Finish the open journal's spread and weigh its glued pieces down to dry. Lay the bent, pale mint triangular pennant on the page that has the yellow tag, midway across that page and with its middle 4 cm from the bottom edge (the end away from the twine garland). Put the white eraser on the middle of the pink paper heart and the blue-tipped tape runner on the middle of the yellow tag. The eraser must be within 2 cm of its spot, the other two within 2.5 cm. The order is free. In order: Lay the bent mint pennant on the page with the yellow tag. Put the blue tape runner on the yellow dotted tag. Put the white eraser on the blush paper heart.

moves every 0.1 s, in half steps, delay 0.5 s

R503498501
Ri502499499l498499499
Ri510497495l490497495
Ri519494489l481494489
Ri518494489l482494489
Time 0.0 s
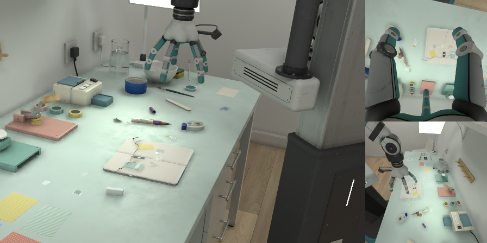C523 R508605575500600500411500455158t500410647i585472647m553573647r447573647l415472647e581471567

Ri516495489l484495489
Ri511496491l489496491
Ri507498494l493498494
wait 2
R490510512500512500500t500504500m498497500r502497500
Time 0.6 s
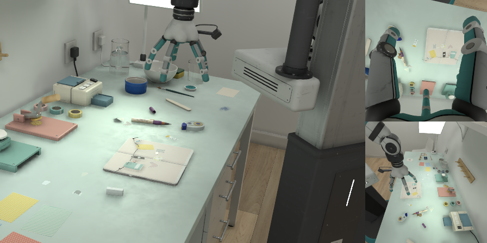C523 R508605575500600500411500455158t500410647i604466637m553573647r447573647l396466637e581471567

R470528529500532500500t500507500m496494500r504494500
R458540541500548500500t500510500m494492500r506492500
R455542545500558500500t500510500m494492500r506492500
R457538544500560500500t500508500m494492500r506492500
R459536543500560500500t500506500m494492500r506492500
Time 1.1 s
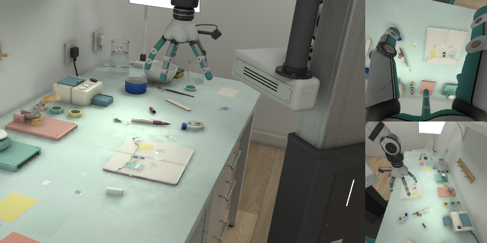C523 R508605576500600500410500456158t500410647i612464629m553573647r447573647l388464629e581471567

R462536539500562500500t500505500m494491500r506491500
R463534538500562500500t500506500m494491500r506491500
R464532536503560501500t500507500m494491500r506491500
R466532535503560501500t500508500m493491500r507491500
R466532535500560500500t500508500m493491500r507491500
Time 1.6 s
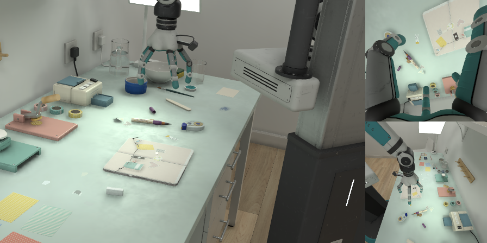C523 R496616587501600499400501504133t500425647i612464629m544560647r456560647l388464629e565477572

R466532535498560501500t500508500m493491500r507491500
R466532535500560500500t500508500m493491500r507491500
R465530533500562500500t500508500m493491500r507491500
R463532534501562502500t500508500m493490500r507490500
R464532536501560502500t500509500m493490500r507490500
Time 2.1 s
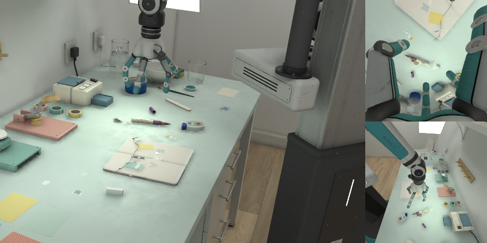C523 R485627598502600499422502563101t500437647i612464629m533545647r467545647l388464629e549488580

R464534536500560500500t500510500m493490500r507490500
R462536537498560501500t500511499m496495499r504495499
R464544536499560503500t500511499m497496499r503496499
R466552535501562502500t500511500
R475558526501558502500t500505500m500499500r500499500
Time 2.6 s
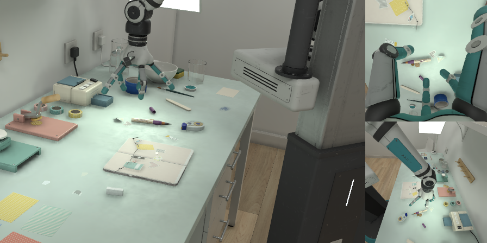C523 R474636608501600497470503595069t500450647i612464629m523532647r477532647l388464629e540499587

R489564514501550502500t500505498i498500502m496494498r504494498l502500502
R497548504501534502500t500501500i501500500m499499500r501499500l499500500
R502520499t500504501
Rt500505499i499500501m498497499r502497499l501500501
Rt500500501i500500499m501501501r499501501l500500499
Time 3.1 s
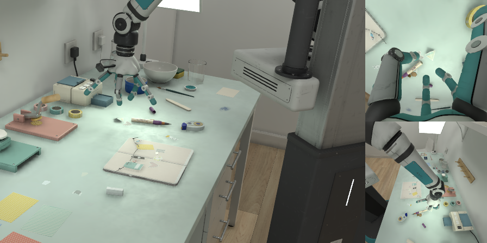C523 R464650617500600496527504596048t500466647i612464629m518525646r482525646l388464629e531514593

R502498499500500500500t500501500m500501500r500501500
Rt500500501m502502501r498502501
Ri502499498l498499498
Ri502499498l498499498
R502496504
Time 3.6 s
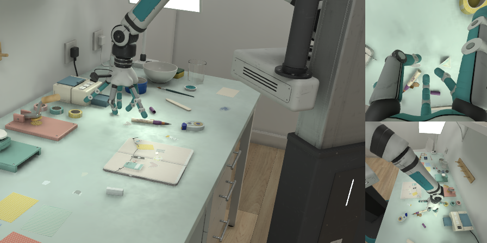C523 R464656618499600497541503591040t500471646i612464630m516522646r484522646l388464630e529519594

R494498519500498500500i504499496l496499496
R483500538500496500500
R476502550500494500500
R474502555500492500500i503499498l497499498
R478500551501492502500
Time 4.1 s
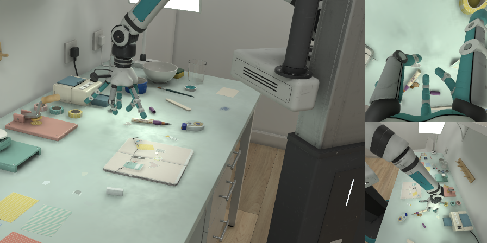C523 R464656618499600497541503591043t500470647i609464633m518524647r482524647l391464633e529519594

R484500539501494502500i503499497l497499497
R493498521
R499498507
hold
hold
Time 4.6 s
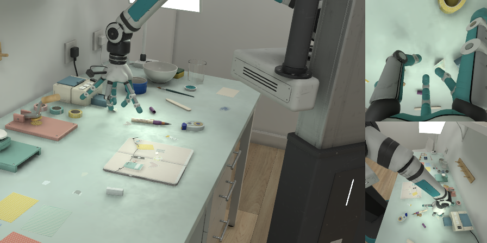C523 R457657631499600497536504593043t500470647i611464631m518524647r482524647l389464631e528527600

hold
hold
R504496498
R504494498
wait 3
R503510510
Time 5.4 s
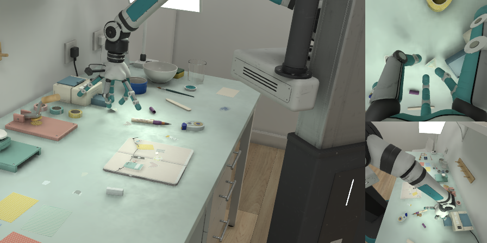C523 R456657634499600497535503594043t500470647i613463629m518524647r482524647l387463629e528529601

R504522521
R504526516
R503522505
R503512501
hold
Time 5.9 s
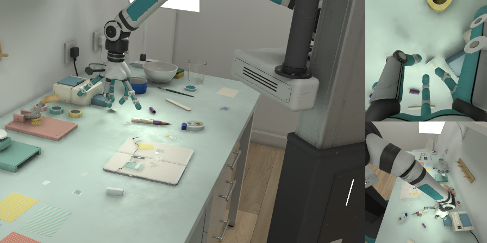C523 R456657634499600497535503594043t500470647i613463629m518524647r482524647l387463629e528529601

R502498499
hold
hold
R502498499
R502500499
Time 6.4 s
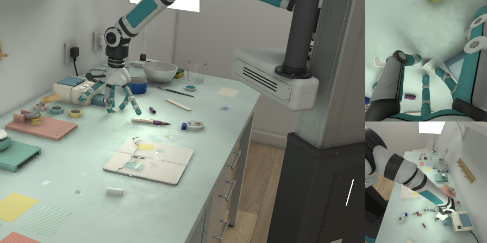C523 R456663637499600497535503594043t500470647i613463629m518524647r482524647l387463629e527535603

hold
R504500500
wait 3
R502498499
R502500499
hold
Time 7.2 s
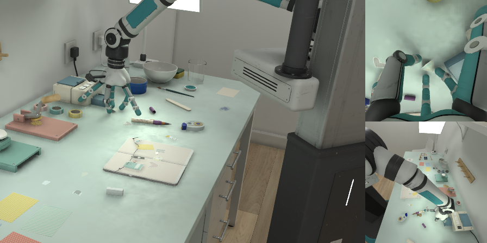C523 R456664637499600497535503594043t500470647i613463629m518524647r482524647l387463629e527535603

R502500499
Rm500501500r500501500
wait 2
Rt500504500m498498500r502498500
Rt500507500m496495500r504495500
Rt500510500m494492500r506492500
Rt500511500m493491500r507491500
Rt500506500m496494500r506492500
Rt500504500m497496500r503496500
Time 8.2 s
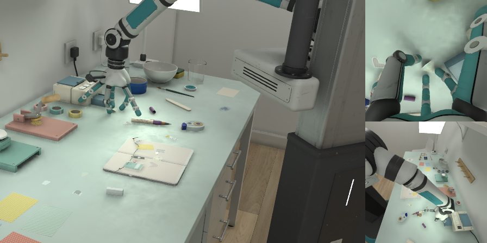C523 R456664637499600497535503594043t500471647i613463629m517524646r482524646l387463629e527536603

Rt500502499m499499499r501500499
R503502496t500506497i496501503m497497498r502498498l504501503
Ri494502505l506502505
Ri494502505l506502505
Ri494502505l506502505
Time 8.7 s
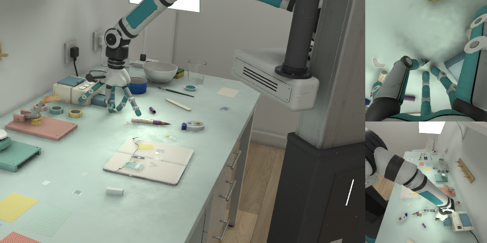C523 R456664637499600497535503594020t500482647i613463629m511515647r489514647l387463629e527536603

Ri494502505l506502505
Ri494502504l506502504
R502488499i494502504l506502504
R504472498
R513456487498498501500t500502499
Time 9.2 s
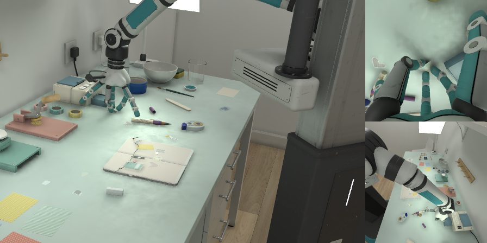C523 R456664637499600497535503594020t500484647i607465634m511515647r488515647l393465634e527536603

R530450462500496500500i500500501m499499499l500500501
R544460440500492500500i501500499l499500499
R555478426500490500500i501500499l499500499
R560492419500488500500i503499498l497499498
R564496417500486500500i502499499r503498499l498499499
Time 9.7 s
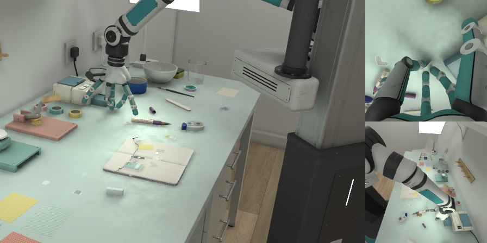C523 R456661636499600497535503594016t500486645i599468640m510514646r489514646l401468640e527534603

R564498417499486498500
R564498417499486498500i501500499m498500500l499500499
R561498416497486499500
R561498416498486501500i500500499l500500499
R562498418500486500500i499500500l501500500
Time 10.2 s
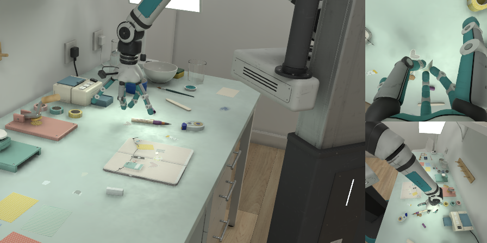C523 R470654618498600497526503597016t500486646i602467638m510514646r489514646l398467638e532515596

R564498417500486500500
R564496417499486498500r503498498
R562496418499486498500
R561498416498486501500t500501500
R561498416498488501500
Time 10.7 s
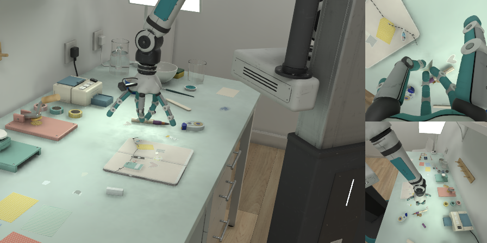C523 R488654593499600497511503599016t500486646i602467638m510514646r489514647l398467638e536502583

R561500420500490500500
R558504424499490498500t500501499
R546510439
R527520464
R514520484t500501500
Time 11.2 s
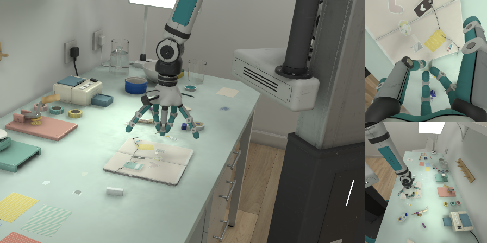C523 R503654573499600497499503600016t500486646i601467638m510514646r489514646l399467638e539496572

R504510496r503497498
hold
hold
Rm499500499
hold
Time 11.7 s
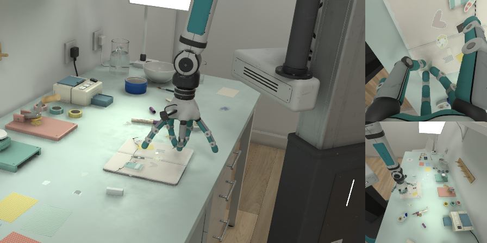C523 R514657557500600497494503600017t500486646i601467638m510514646r489514646l399467638e540495561

hold
R501500502t500502499m499499500
hold
hold
R502498499
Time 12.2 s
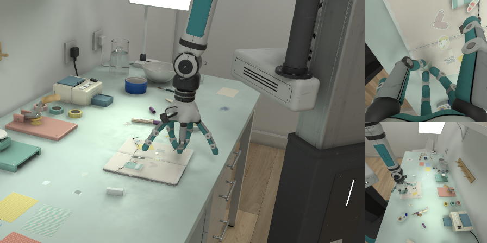C523 R514658557500600496494504600017t500485646i601467638m510514646r489514646l399467638e539496561

Rm500499500
Rt500501500r501499499
Rt500501500m500501500r499500500
Rt500499500
Rm501501500r499501500
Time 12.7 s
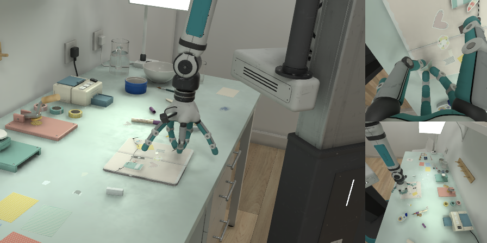C523 R514658557500600496494504600016t500485646i601467638m509514646r489514646l399467638e539496561

Rt500498500m501501500
Rt500498500m501501500r499502500
Rt500495500i501500500m503504500r497505500l499500500
Rt500491500i506498496m505506500r496508500l494498496
Ri508497494r497506500l492497494
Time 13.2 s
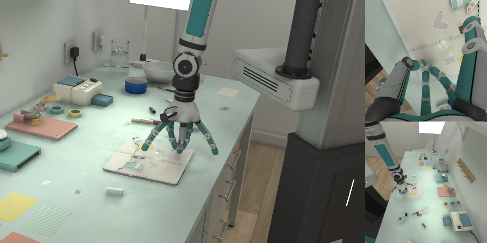C523 R514658557500600496494504600018t500484647i601467638m510515646r488514646l399467638e539496561

Ri508497494r499503501l492497494
Ri506498495l494498495
hold
hold
Ri501500499l499500499
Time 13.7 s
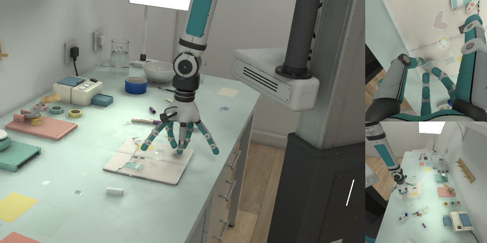C523 R514658557500600496494504600031t500477647i605466636m513519646r485520646l395466636e539496561

hold
hold
Ri502499498l498499498
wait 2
Ri500500499l500500499
hold
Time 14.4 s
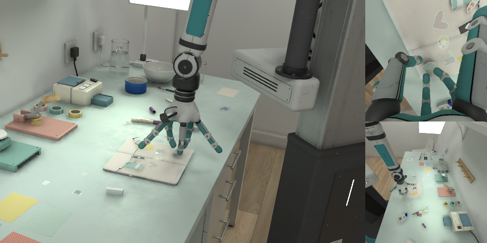C523 R514658557500600496494504600036t500474647i611464631m515521646r485521647l389464631e539496561

hold
Rt500509501m497495500r503495500
Ri501500500l499500500
Rt500509500
Rt500512497
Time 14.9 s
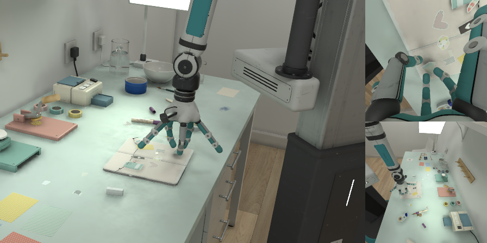C523 R514658557500600496494504600036t500474647i612463630m515521646r485521647l388463630e539496561

Rt500513496
Rt500511497
Rt500506498
hold
hold
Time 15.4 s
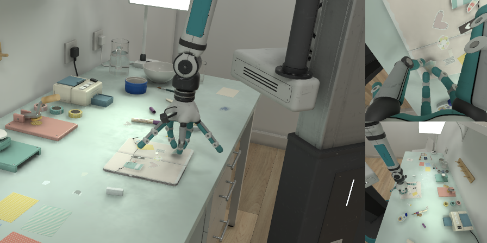C523 R514658557500600496494504600021t500486647i613463629m512517646r488517647l387463629e539496561

hold
R503512501
R503522501
R502516499
hold
Rm500500501r501500499
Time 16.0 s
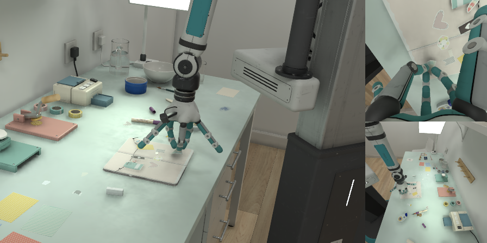C523 R514658557500600496494504600013t500497643i613463629m512516646r488517647l387463629e539496561

Rm499500501r502500499
Rr502500498
R503500501r503499498
R503502501t500499501r504498498
Rt500498502r506498498
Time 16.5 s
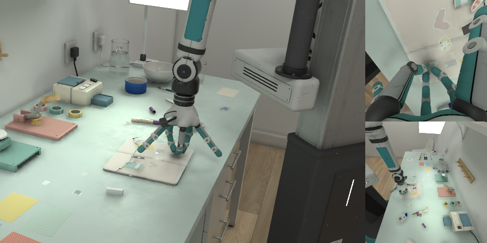C523 R514661557500600496494504600013t500497643i613463629m512516646r487517647l387463629e536499561

Rt500499500r501499500
Rt500501499r498500501
Rm501500500
Rr498501501
hold
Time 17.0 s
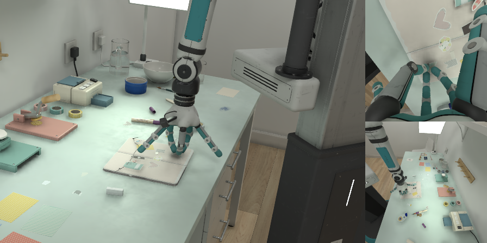C523 R514661557500600496494504600012t500496644i613463629m511516647r491516645l387463629e536499561

R503502501
hold
hold
hold
Rt500499501
Rt500497502r496505499
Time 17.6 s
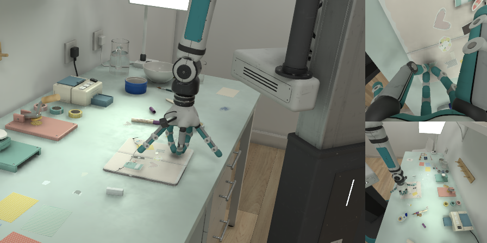C523 R514662557500600496494504600012t500497643i613463629m512516647r489516646l387463629e536499561

Rt500496503
Rt500495503r496505499
Rt500495504m499500499r495506501
Rt500495503m499501499r495507501
R502502499r494508501
Rt500497501
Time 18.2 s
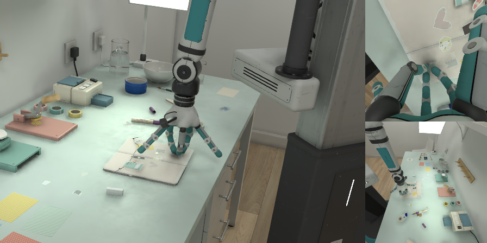C523 R514662557500600496494504600015t500497644i613463629m512516647r486519645l387463629e536499561

Rt500498500m499501500
Rt500500498
hold
Rt500503499m500499501
Rt500504499m501499501
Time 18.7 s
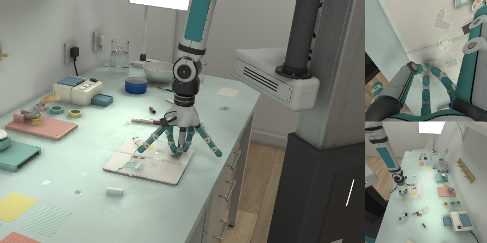C523 R514661557500600496494504600024t500495645i613463629m512516646r480528646l387463629e536499561

Rt500504499
Rt500503500
R503492501m500500499
R503480501
R503468501
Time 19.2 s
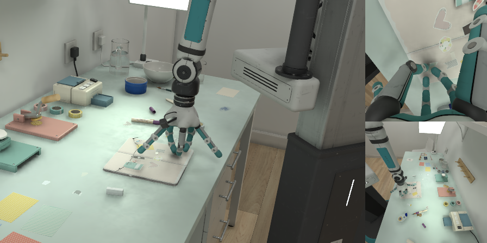C523 R514662557500600496494504600024t500497643i613463629m512517647r478530646l387463629e536500561

R502460499
R500468500m500500501
R501484502
R503496501
hold
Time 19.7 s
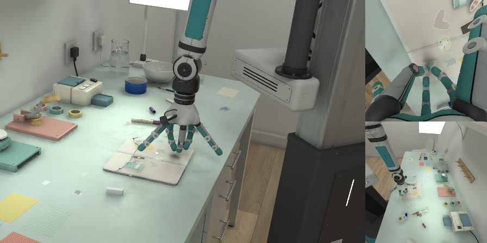C523 R514658557500600496494504600022t500501643i613463629m512516646r478530646l387463629e539496561

hold
R507498532501496502500t500483502r510487500
R514496564501494502500t500477504m502503499r508490500
R519494587500492500500t500477503m504506500r504495500
R520494598502490499500t500482502m506508500r498503500
R520496602503490501500t500486500m507510500r495507500
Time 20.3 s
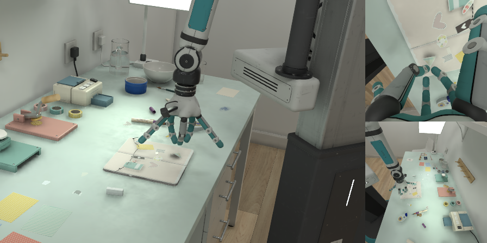C523 R514654557500600496494504600022t500501643i613463629m512516647r478530646l387463629e542493561

R522496603503490501500t500487500m507510500r493509500
R522496603503488501500t500489500m507509500r493509500
R522496603504488500500
R521496601504488498500
R521500597502490499500
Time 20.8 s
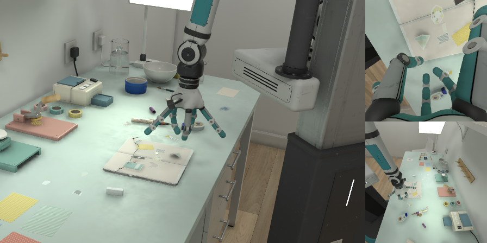C523 R518653577500600497487503599040t500472647i613463629m516522647r483523647l387463629e544492577

R517512579503492501500
R512522556503494501500
R507516528
hold
hold
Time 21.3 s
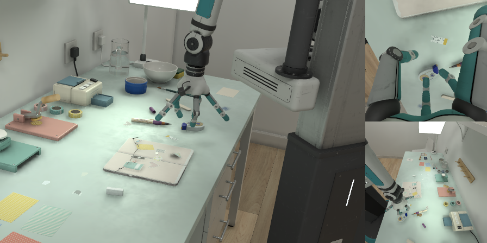C523 R523652605500600498476502597065t500459647i613463629m524533647r476533647l387463629e550492594

R502498499502500499500
hold
hold
R504516500
R506532499
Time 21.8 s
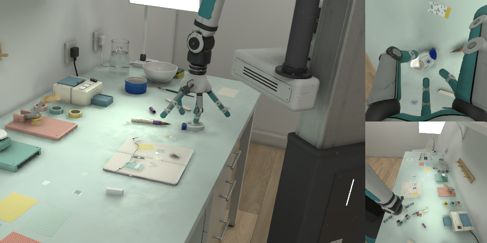C523 R525656615500600499473501596066t500459647i613463629m524533647r476533647l387463629e550495600

R504536500
R504528498
R504514498
hold
hold
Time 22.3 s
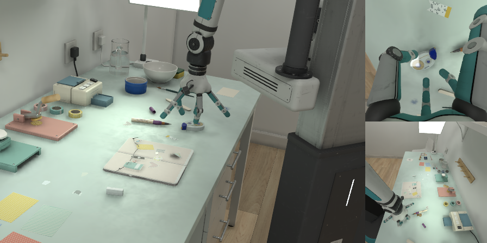C523 R526658615500600499473501596066t500459647i613463629m524533647r476533647l387463629e548498601

hold
hold
Rt500504500m498497500r503496500
Rt500508500m496494500r505494500
Rt500506500m494492500r503495500
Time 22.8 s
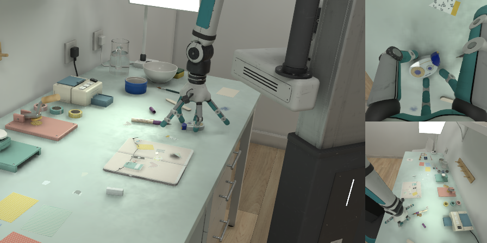C523 R526663615500600499473501596066t500459647i613463629m524533647r476533647l387463629e546501603

Rt500506500m497496500r503495500
Rt500505500m497496500r503495500
Rt500504499i499500501m499499499r503497499l501500501
Rt500507497i496501503m497496498r504494497l504501503
Ri493502506l507502506
Rt500508497m496495498r504493497
Ri494502505l506502505
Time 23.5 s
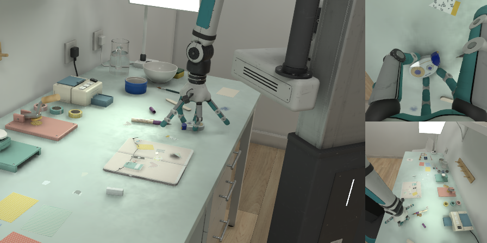C523 R526663615500600499473501596050t500467647i613463629m519526647r480528648l387463629e546501603

Ri494502505l506502505
Ri494502505l506502505
Ri494502504r504493497l506502504
R502486499i497501502l503501502
R502464499
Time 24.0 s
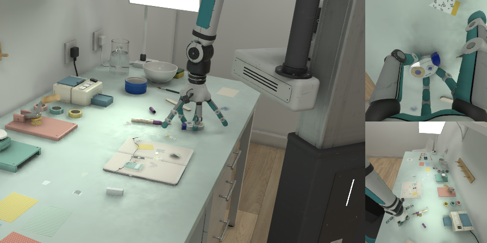C523 R526663615500600499473501596049t500468647i607465635m519525646r480528647l393465635e546501603

R491446487500490500500i497501502m497496499l503501502
R475442463500474500500
R459454440500462500500
R445476425500454500500
R440492420498450501500
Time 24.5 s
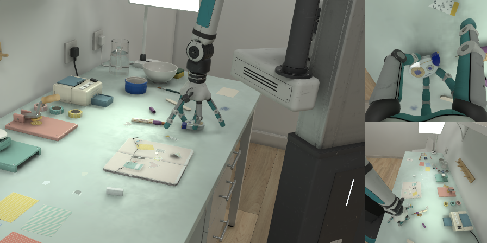C523 R526660615500600499473501596048t500468647i599468640m518525646r480527647l401468640e548499601

R440498420498448501500
R443498421498448501500
R444498423498448501500
R443498421499450503500
R441500418499450503500
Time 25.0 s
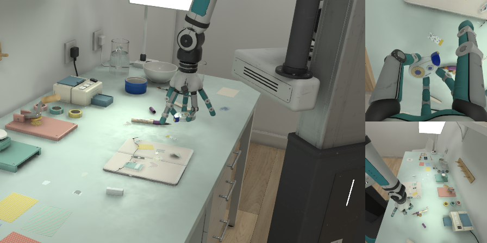C523 R515651601500600500445500583048t500468647i596469642m518525647r480527647l404469642e548492590

R446510422498454501500
R454530434500462500500
R468542458500476500500
R487542482498490501500
R498530496
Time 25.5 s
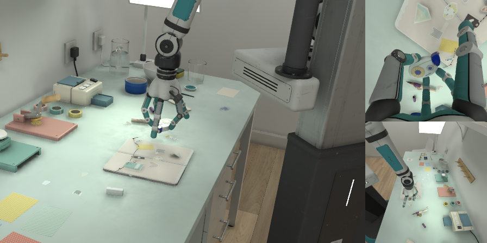C523 R497651577500600500410500543048t500468647i596469642m518525647r480527647l404469642e540495572

R503512501
hold
hold
hold
Rt500506498m498497499r502494499
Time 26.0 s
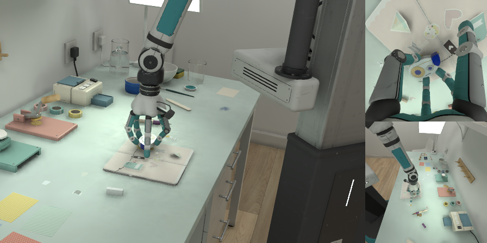C523 R489660567501600500403501524048t500468647i596469642m518525647r480527647l404469642e533504566

Rt500502499m499499499r501498499
Rt500499500m500501500r500501500
hold
Rt500499500m501501500r500501500
Rt500499500m501501500r499501500
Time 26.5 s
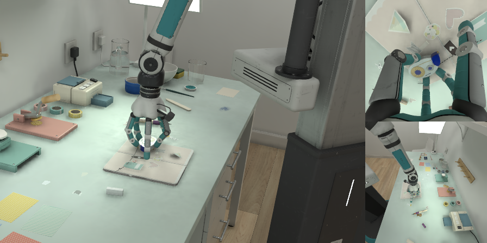C523 R489661567500600499403501525048t500468647i596469642m518525647r480527647l404469642e532505567

Rt500497500m502502500r498502500
Rt500495500i506498496m504505500r497504500l494498496
Ri509497494r498503500l491497494
Ri512496491r499501500l488496491
Ri510497492l490497492
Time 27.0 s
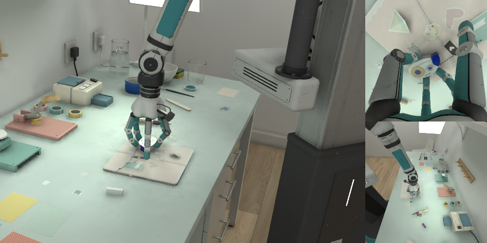C523 R489661567500600499403500525052t500466647i596469642m519527647r480529647l404469642e532505567

Ri508498493l492498493
Ri504499496l496499496
Ri503499497l497499497
Ri504499496l496499496
Ri502499498l498499498
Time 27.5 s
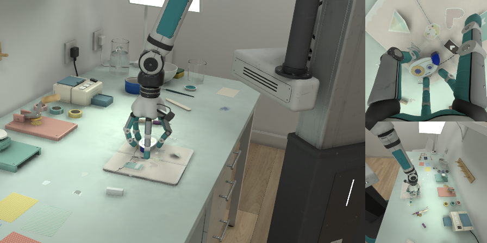C523 R489661567500600499403500525062t500461647i606465635m523531647r477532647l394465635e532505567

Ri502499498l498499498
hold
Ri504499496l496499496
hold
hold
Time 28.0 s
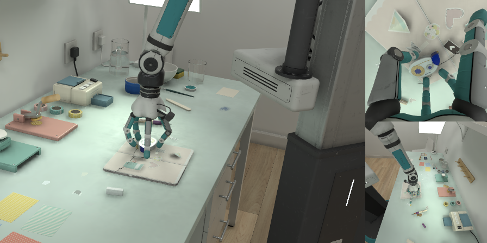C523 R489661567500600499403500525062t500461647i609465632m523532647r477532647l391465632e532505567

R502476499t500502500m499499500r501498500
R500450496500504500500t500505500m497496500r503496500
R496436473500518500500t500508500m495494500r505493500
R491438446500534500500t500510500m494492500r506492500
R483458421500548500500t500511500m494491500r507491500
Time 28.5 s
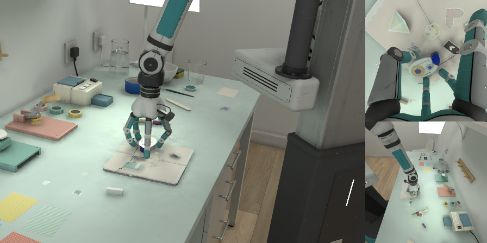C523 R489661567500600499403500525062t500461647i609465632m523532647r477532647l391465632e532505567

R479482403500556500500t500506500m497495500r504495500
R476494398500560500500t500505499m497495499r503495499
R478498402499560498500t500504499i503499497l497499497
R480498405497562499500t500507497i501499499m496496498r504495497l499499499
R480498405498562501500t500499500i503499497m500501500r501500500l497499497
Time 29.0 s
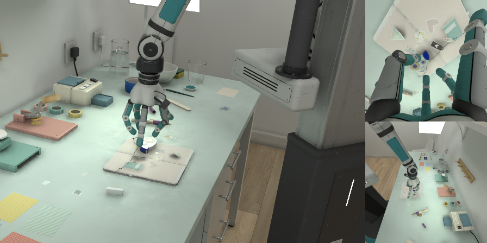C523 R487648559500600499409500542044t500471647i609465632m518525647r482525647l391465632e538497563

R479498403500562500500t500498501m500500501r500500501
R476498402500562500500i504499496r499501501l496499496
R475502401498560501500
R480512405498554501500
R487532433498544501500l497499497
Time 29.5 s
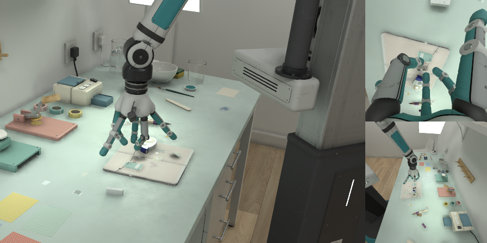C523 R481646532500600500446500584027t500480645i609464633m513518646r487518646l391465633e538499549

R493546463498532501500
R497534486498518501500
Rl496499496
hold
hold
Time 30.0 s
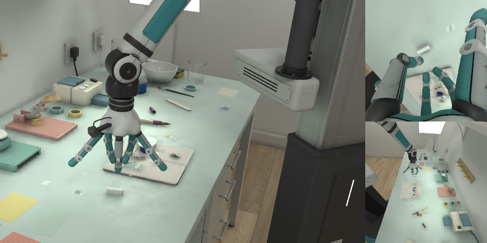C523 R474650505500600500501500600030t500477647i610464632m514519647r487518646l390465632e535510533

hold
hold
hold
R502498504
hold
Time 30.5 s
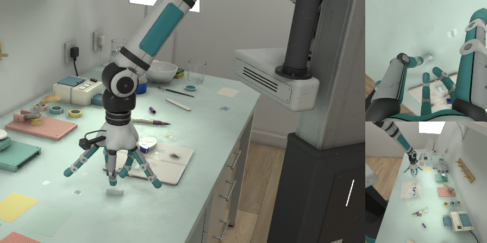C523 R474655503500600499509501600030t500477647i610464632m514519647r487518647l390465632e534514531

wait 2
R500516500
R502534499
R502540499
R500532500
R500516500
R503504501
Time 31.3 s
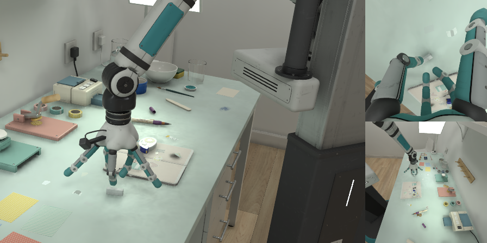C523 R474655503500600499509501600030t500477647i610464632m514519647r487518647l390465632e534513532

hold
hold
Rt500502500i503499497m499498500r501499500l497499497
Rt500505500m497496500r503496500
Rt500505500m497495500
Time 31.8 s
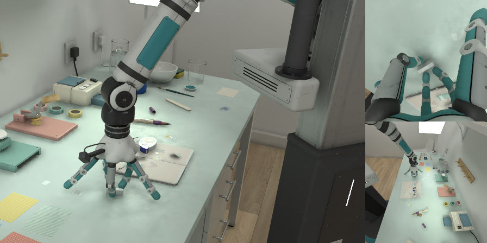C523 R473663503500600499509501600030t500477647i610464632m514519647r487518647l390465632e531520530

Rt500505500m496495500r503496500
Rt500505500m496495500r503496500
Rt500505500m496495500r503496500
Rt500505500m496495499r503495500
Rt500505500m496495499r503495500
Rt500500499m499499499r503495499
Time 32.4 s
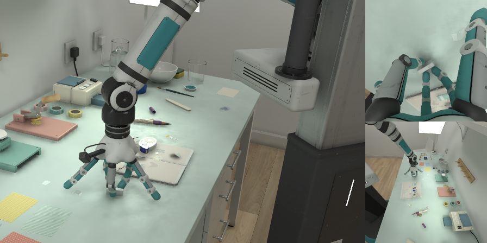C523 R473663503500600499509501600023t500481647i610464632m512516647r489516647l390465632e531520530

Rt500504497i502499498m498496497r502497497l498499498
Rt500506496i499500501m497495496r502497496l501500501
Ri497501503m497496498r502498498l503501503
Ri496501503l504501503
Ri496501503l504501503
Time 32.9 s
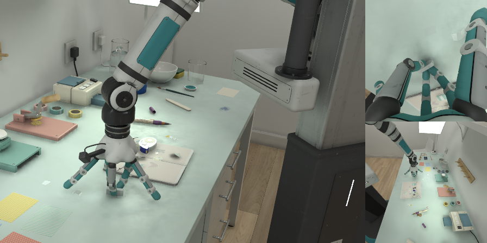C523 R473663503500600499509501600010t500487648i610464632m507510648r492511648l390465632e531520530

Rt500505498i497501502r502496498l503501502
R501494502i495502503l505501503
R501478502i495502504l505502504
R504458504i494502504l506502504
R517450525500502500500
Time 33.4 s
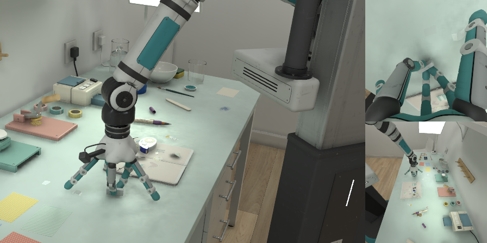C523 R473663503500600499509501600009t500488647i607465634m507510647r493511647l392465634e531520530

R528452547500504500500
R540468567500506500500
R546486580500506500500
R549496585500506500500
R551498584501508497500
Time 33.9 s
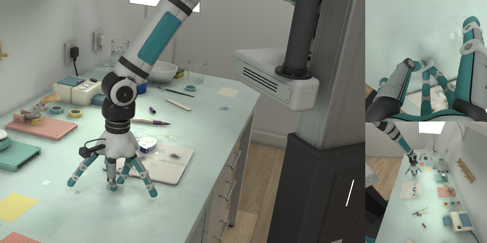C523 R474659503500600499509501600009t500488647i601467639m507510647r492510647l399467639e532516531

R551502584501508497500
R549506581500506500500
R540520567500504500500
R532534551502504499500
R519540529
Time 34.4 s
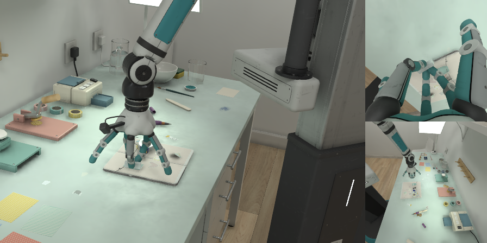C523 R486652523499600499515501599009t500488647i598468641m507510647r492510647l402468641e538502543

R507534510m498495497
R503520501
hold
hold
hold
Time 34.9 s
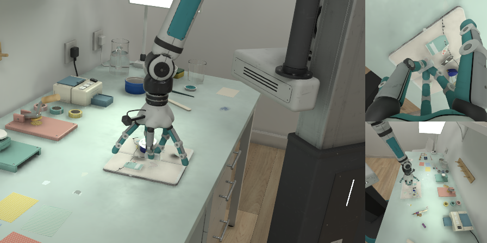C523 R496656540500600499520501598009t500488647i598468641m507510647r492510647l402468641e537500550

hold
hold
R502498499
hold
R502498499
hold
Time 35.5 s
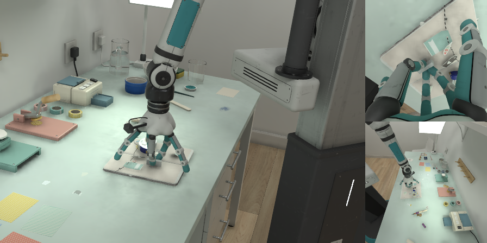C523 R496661541500600500520500598009t500487647i598468641m507510647r492510647l402468641e534504550

hold
Rt500503499m499498499r501498499
Rt500501500m500499500r500499500
Rt500499500m500501500r500501500
Rm501501500r499501500
Rt500499499
Rm501501500r499501500
Rt500495500i501500499m503504500r497504500l499500499
Rt500492500i508497495m505506500r495506500l492497495
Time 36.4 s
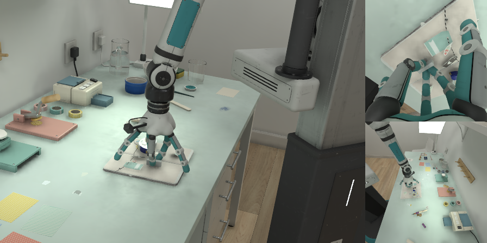C523 R496661541500600500520500598010t500486648i598468641m507511647r492511647l402468641e534504550

Ri511496492l489496492
Ri511496492m503504500l490496492
Rt500499500i505499496l495499496
Ri507498494
Ri504499496l496499497
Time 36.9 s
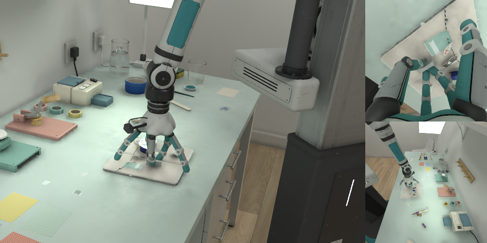C523 R496661541500600500520500598020t500481647i600468639m510514647r489514647l400468639e534504550

Ri503499497l496499496
Ri503499497l497499497
Rl496499496
hold
R500488500t500498499m502502499r499502499
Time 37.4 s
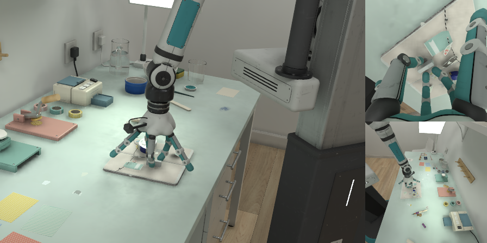C523 R496661541500600500520500598028t500478647i611464631m513518647r487518647l391465633e534504550

R500470500t500494499m504505499r497505499
R502448499t500491500m505507500r495508500l497498497
R504430498t500490500m506509500r493509500
R502418495t500490500m506509500r493509500
R499412489l499500499
R499410485
R499410480
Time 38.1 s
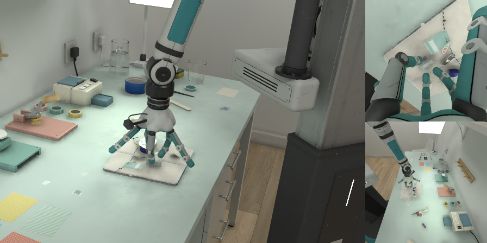C523 R496655541500600499520501598038t500472646i612464630m516522646r484522646l389464631e537499550

R500416482
R501428484
R501450488
R500476496
R500494500
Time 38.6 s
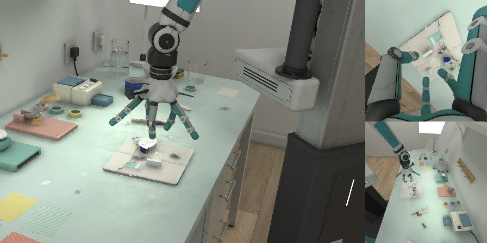C523 R496634538500600499520501598059t500462646i612464630m522530646r478530646l387463629e549487552

hold
hold
hold
hold
hold
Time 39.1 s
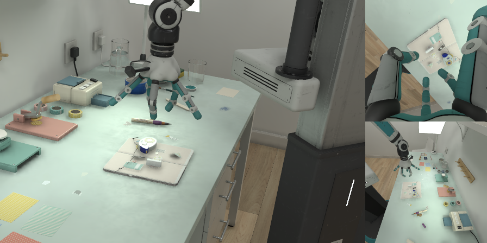C523 R496621535500600500520500598060t500462646i612464630m522531646r477531646l387463629e560480553

hold
hold
hold
hold
hold
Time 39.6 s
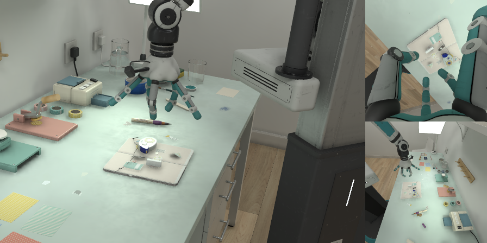C523 R496621535500600500520500598060t500462646i612464630m522531646r477531646l387463629e560480553

hold
hold
hold
hold
hold
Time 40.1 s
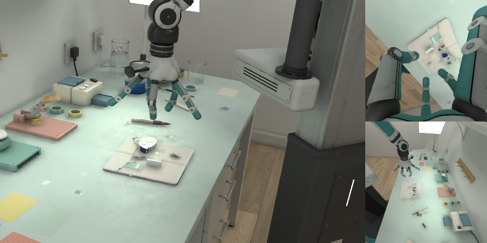C523 R496621535500600500520500598060t500462646i612464630m522531646r477531646l387463629e560480553

done
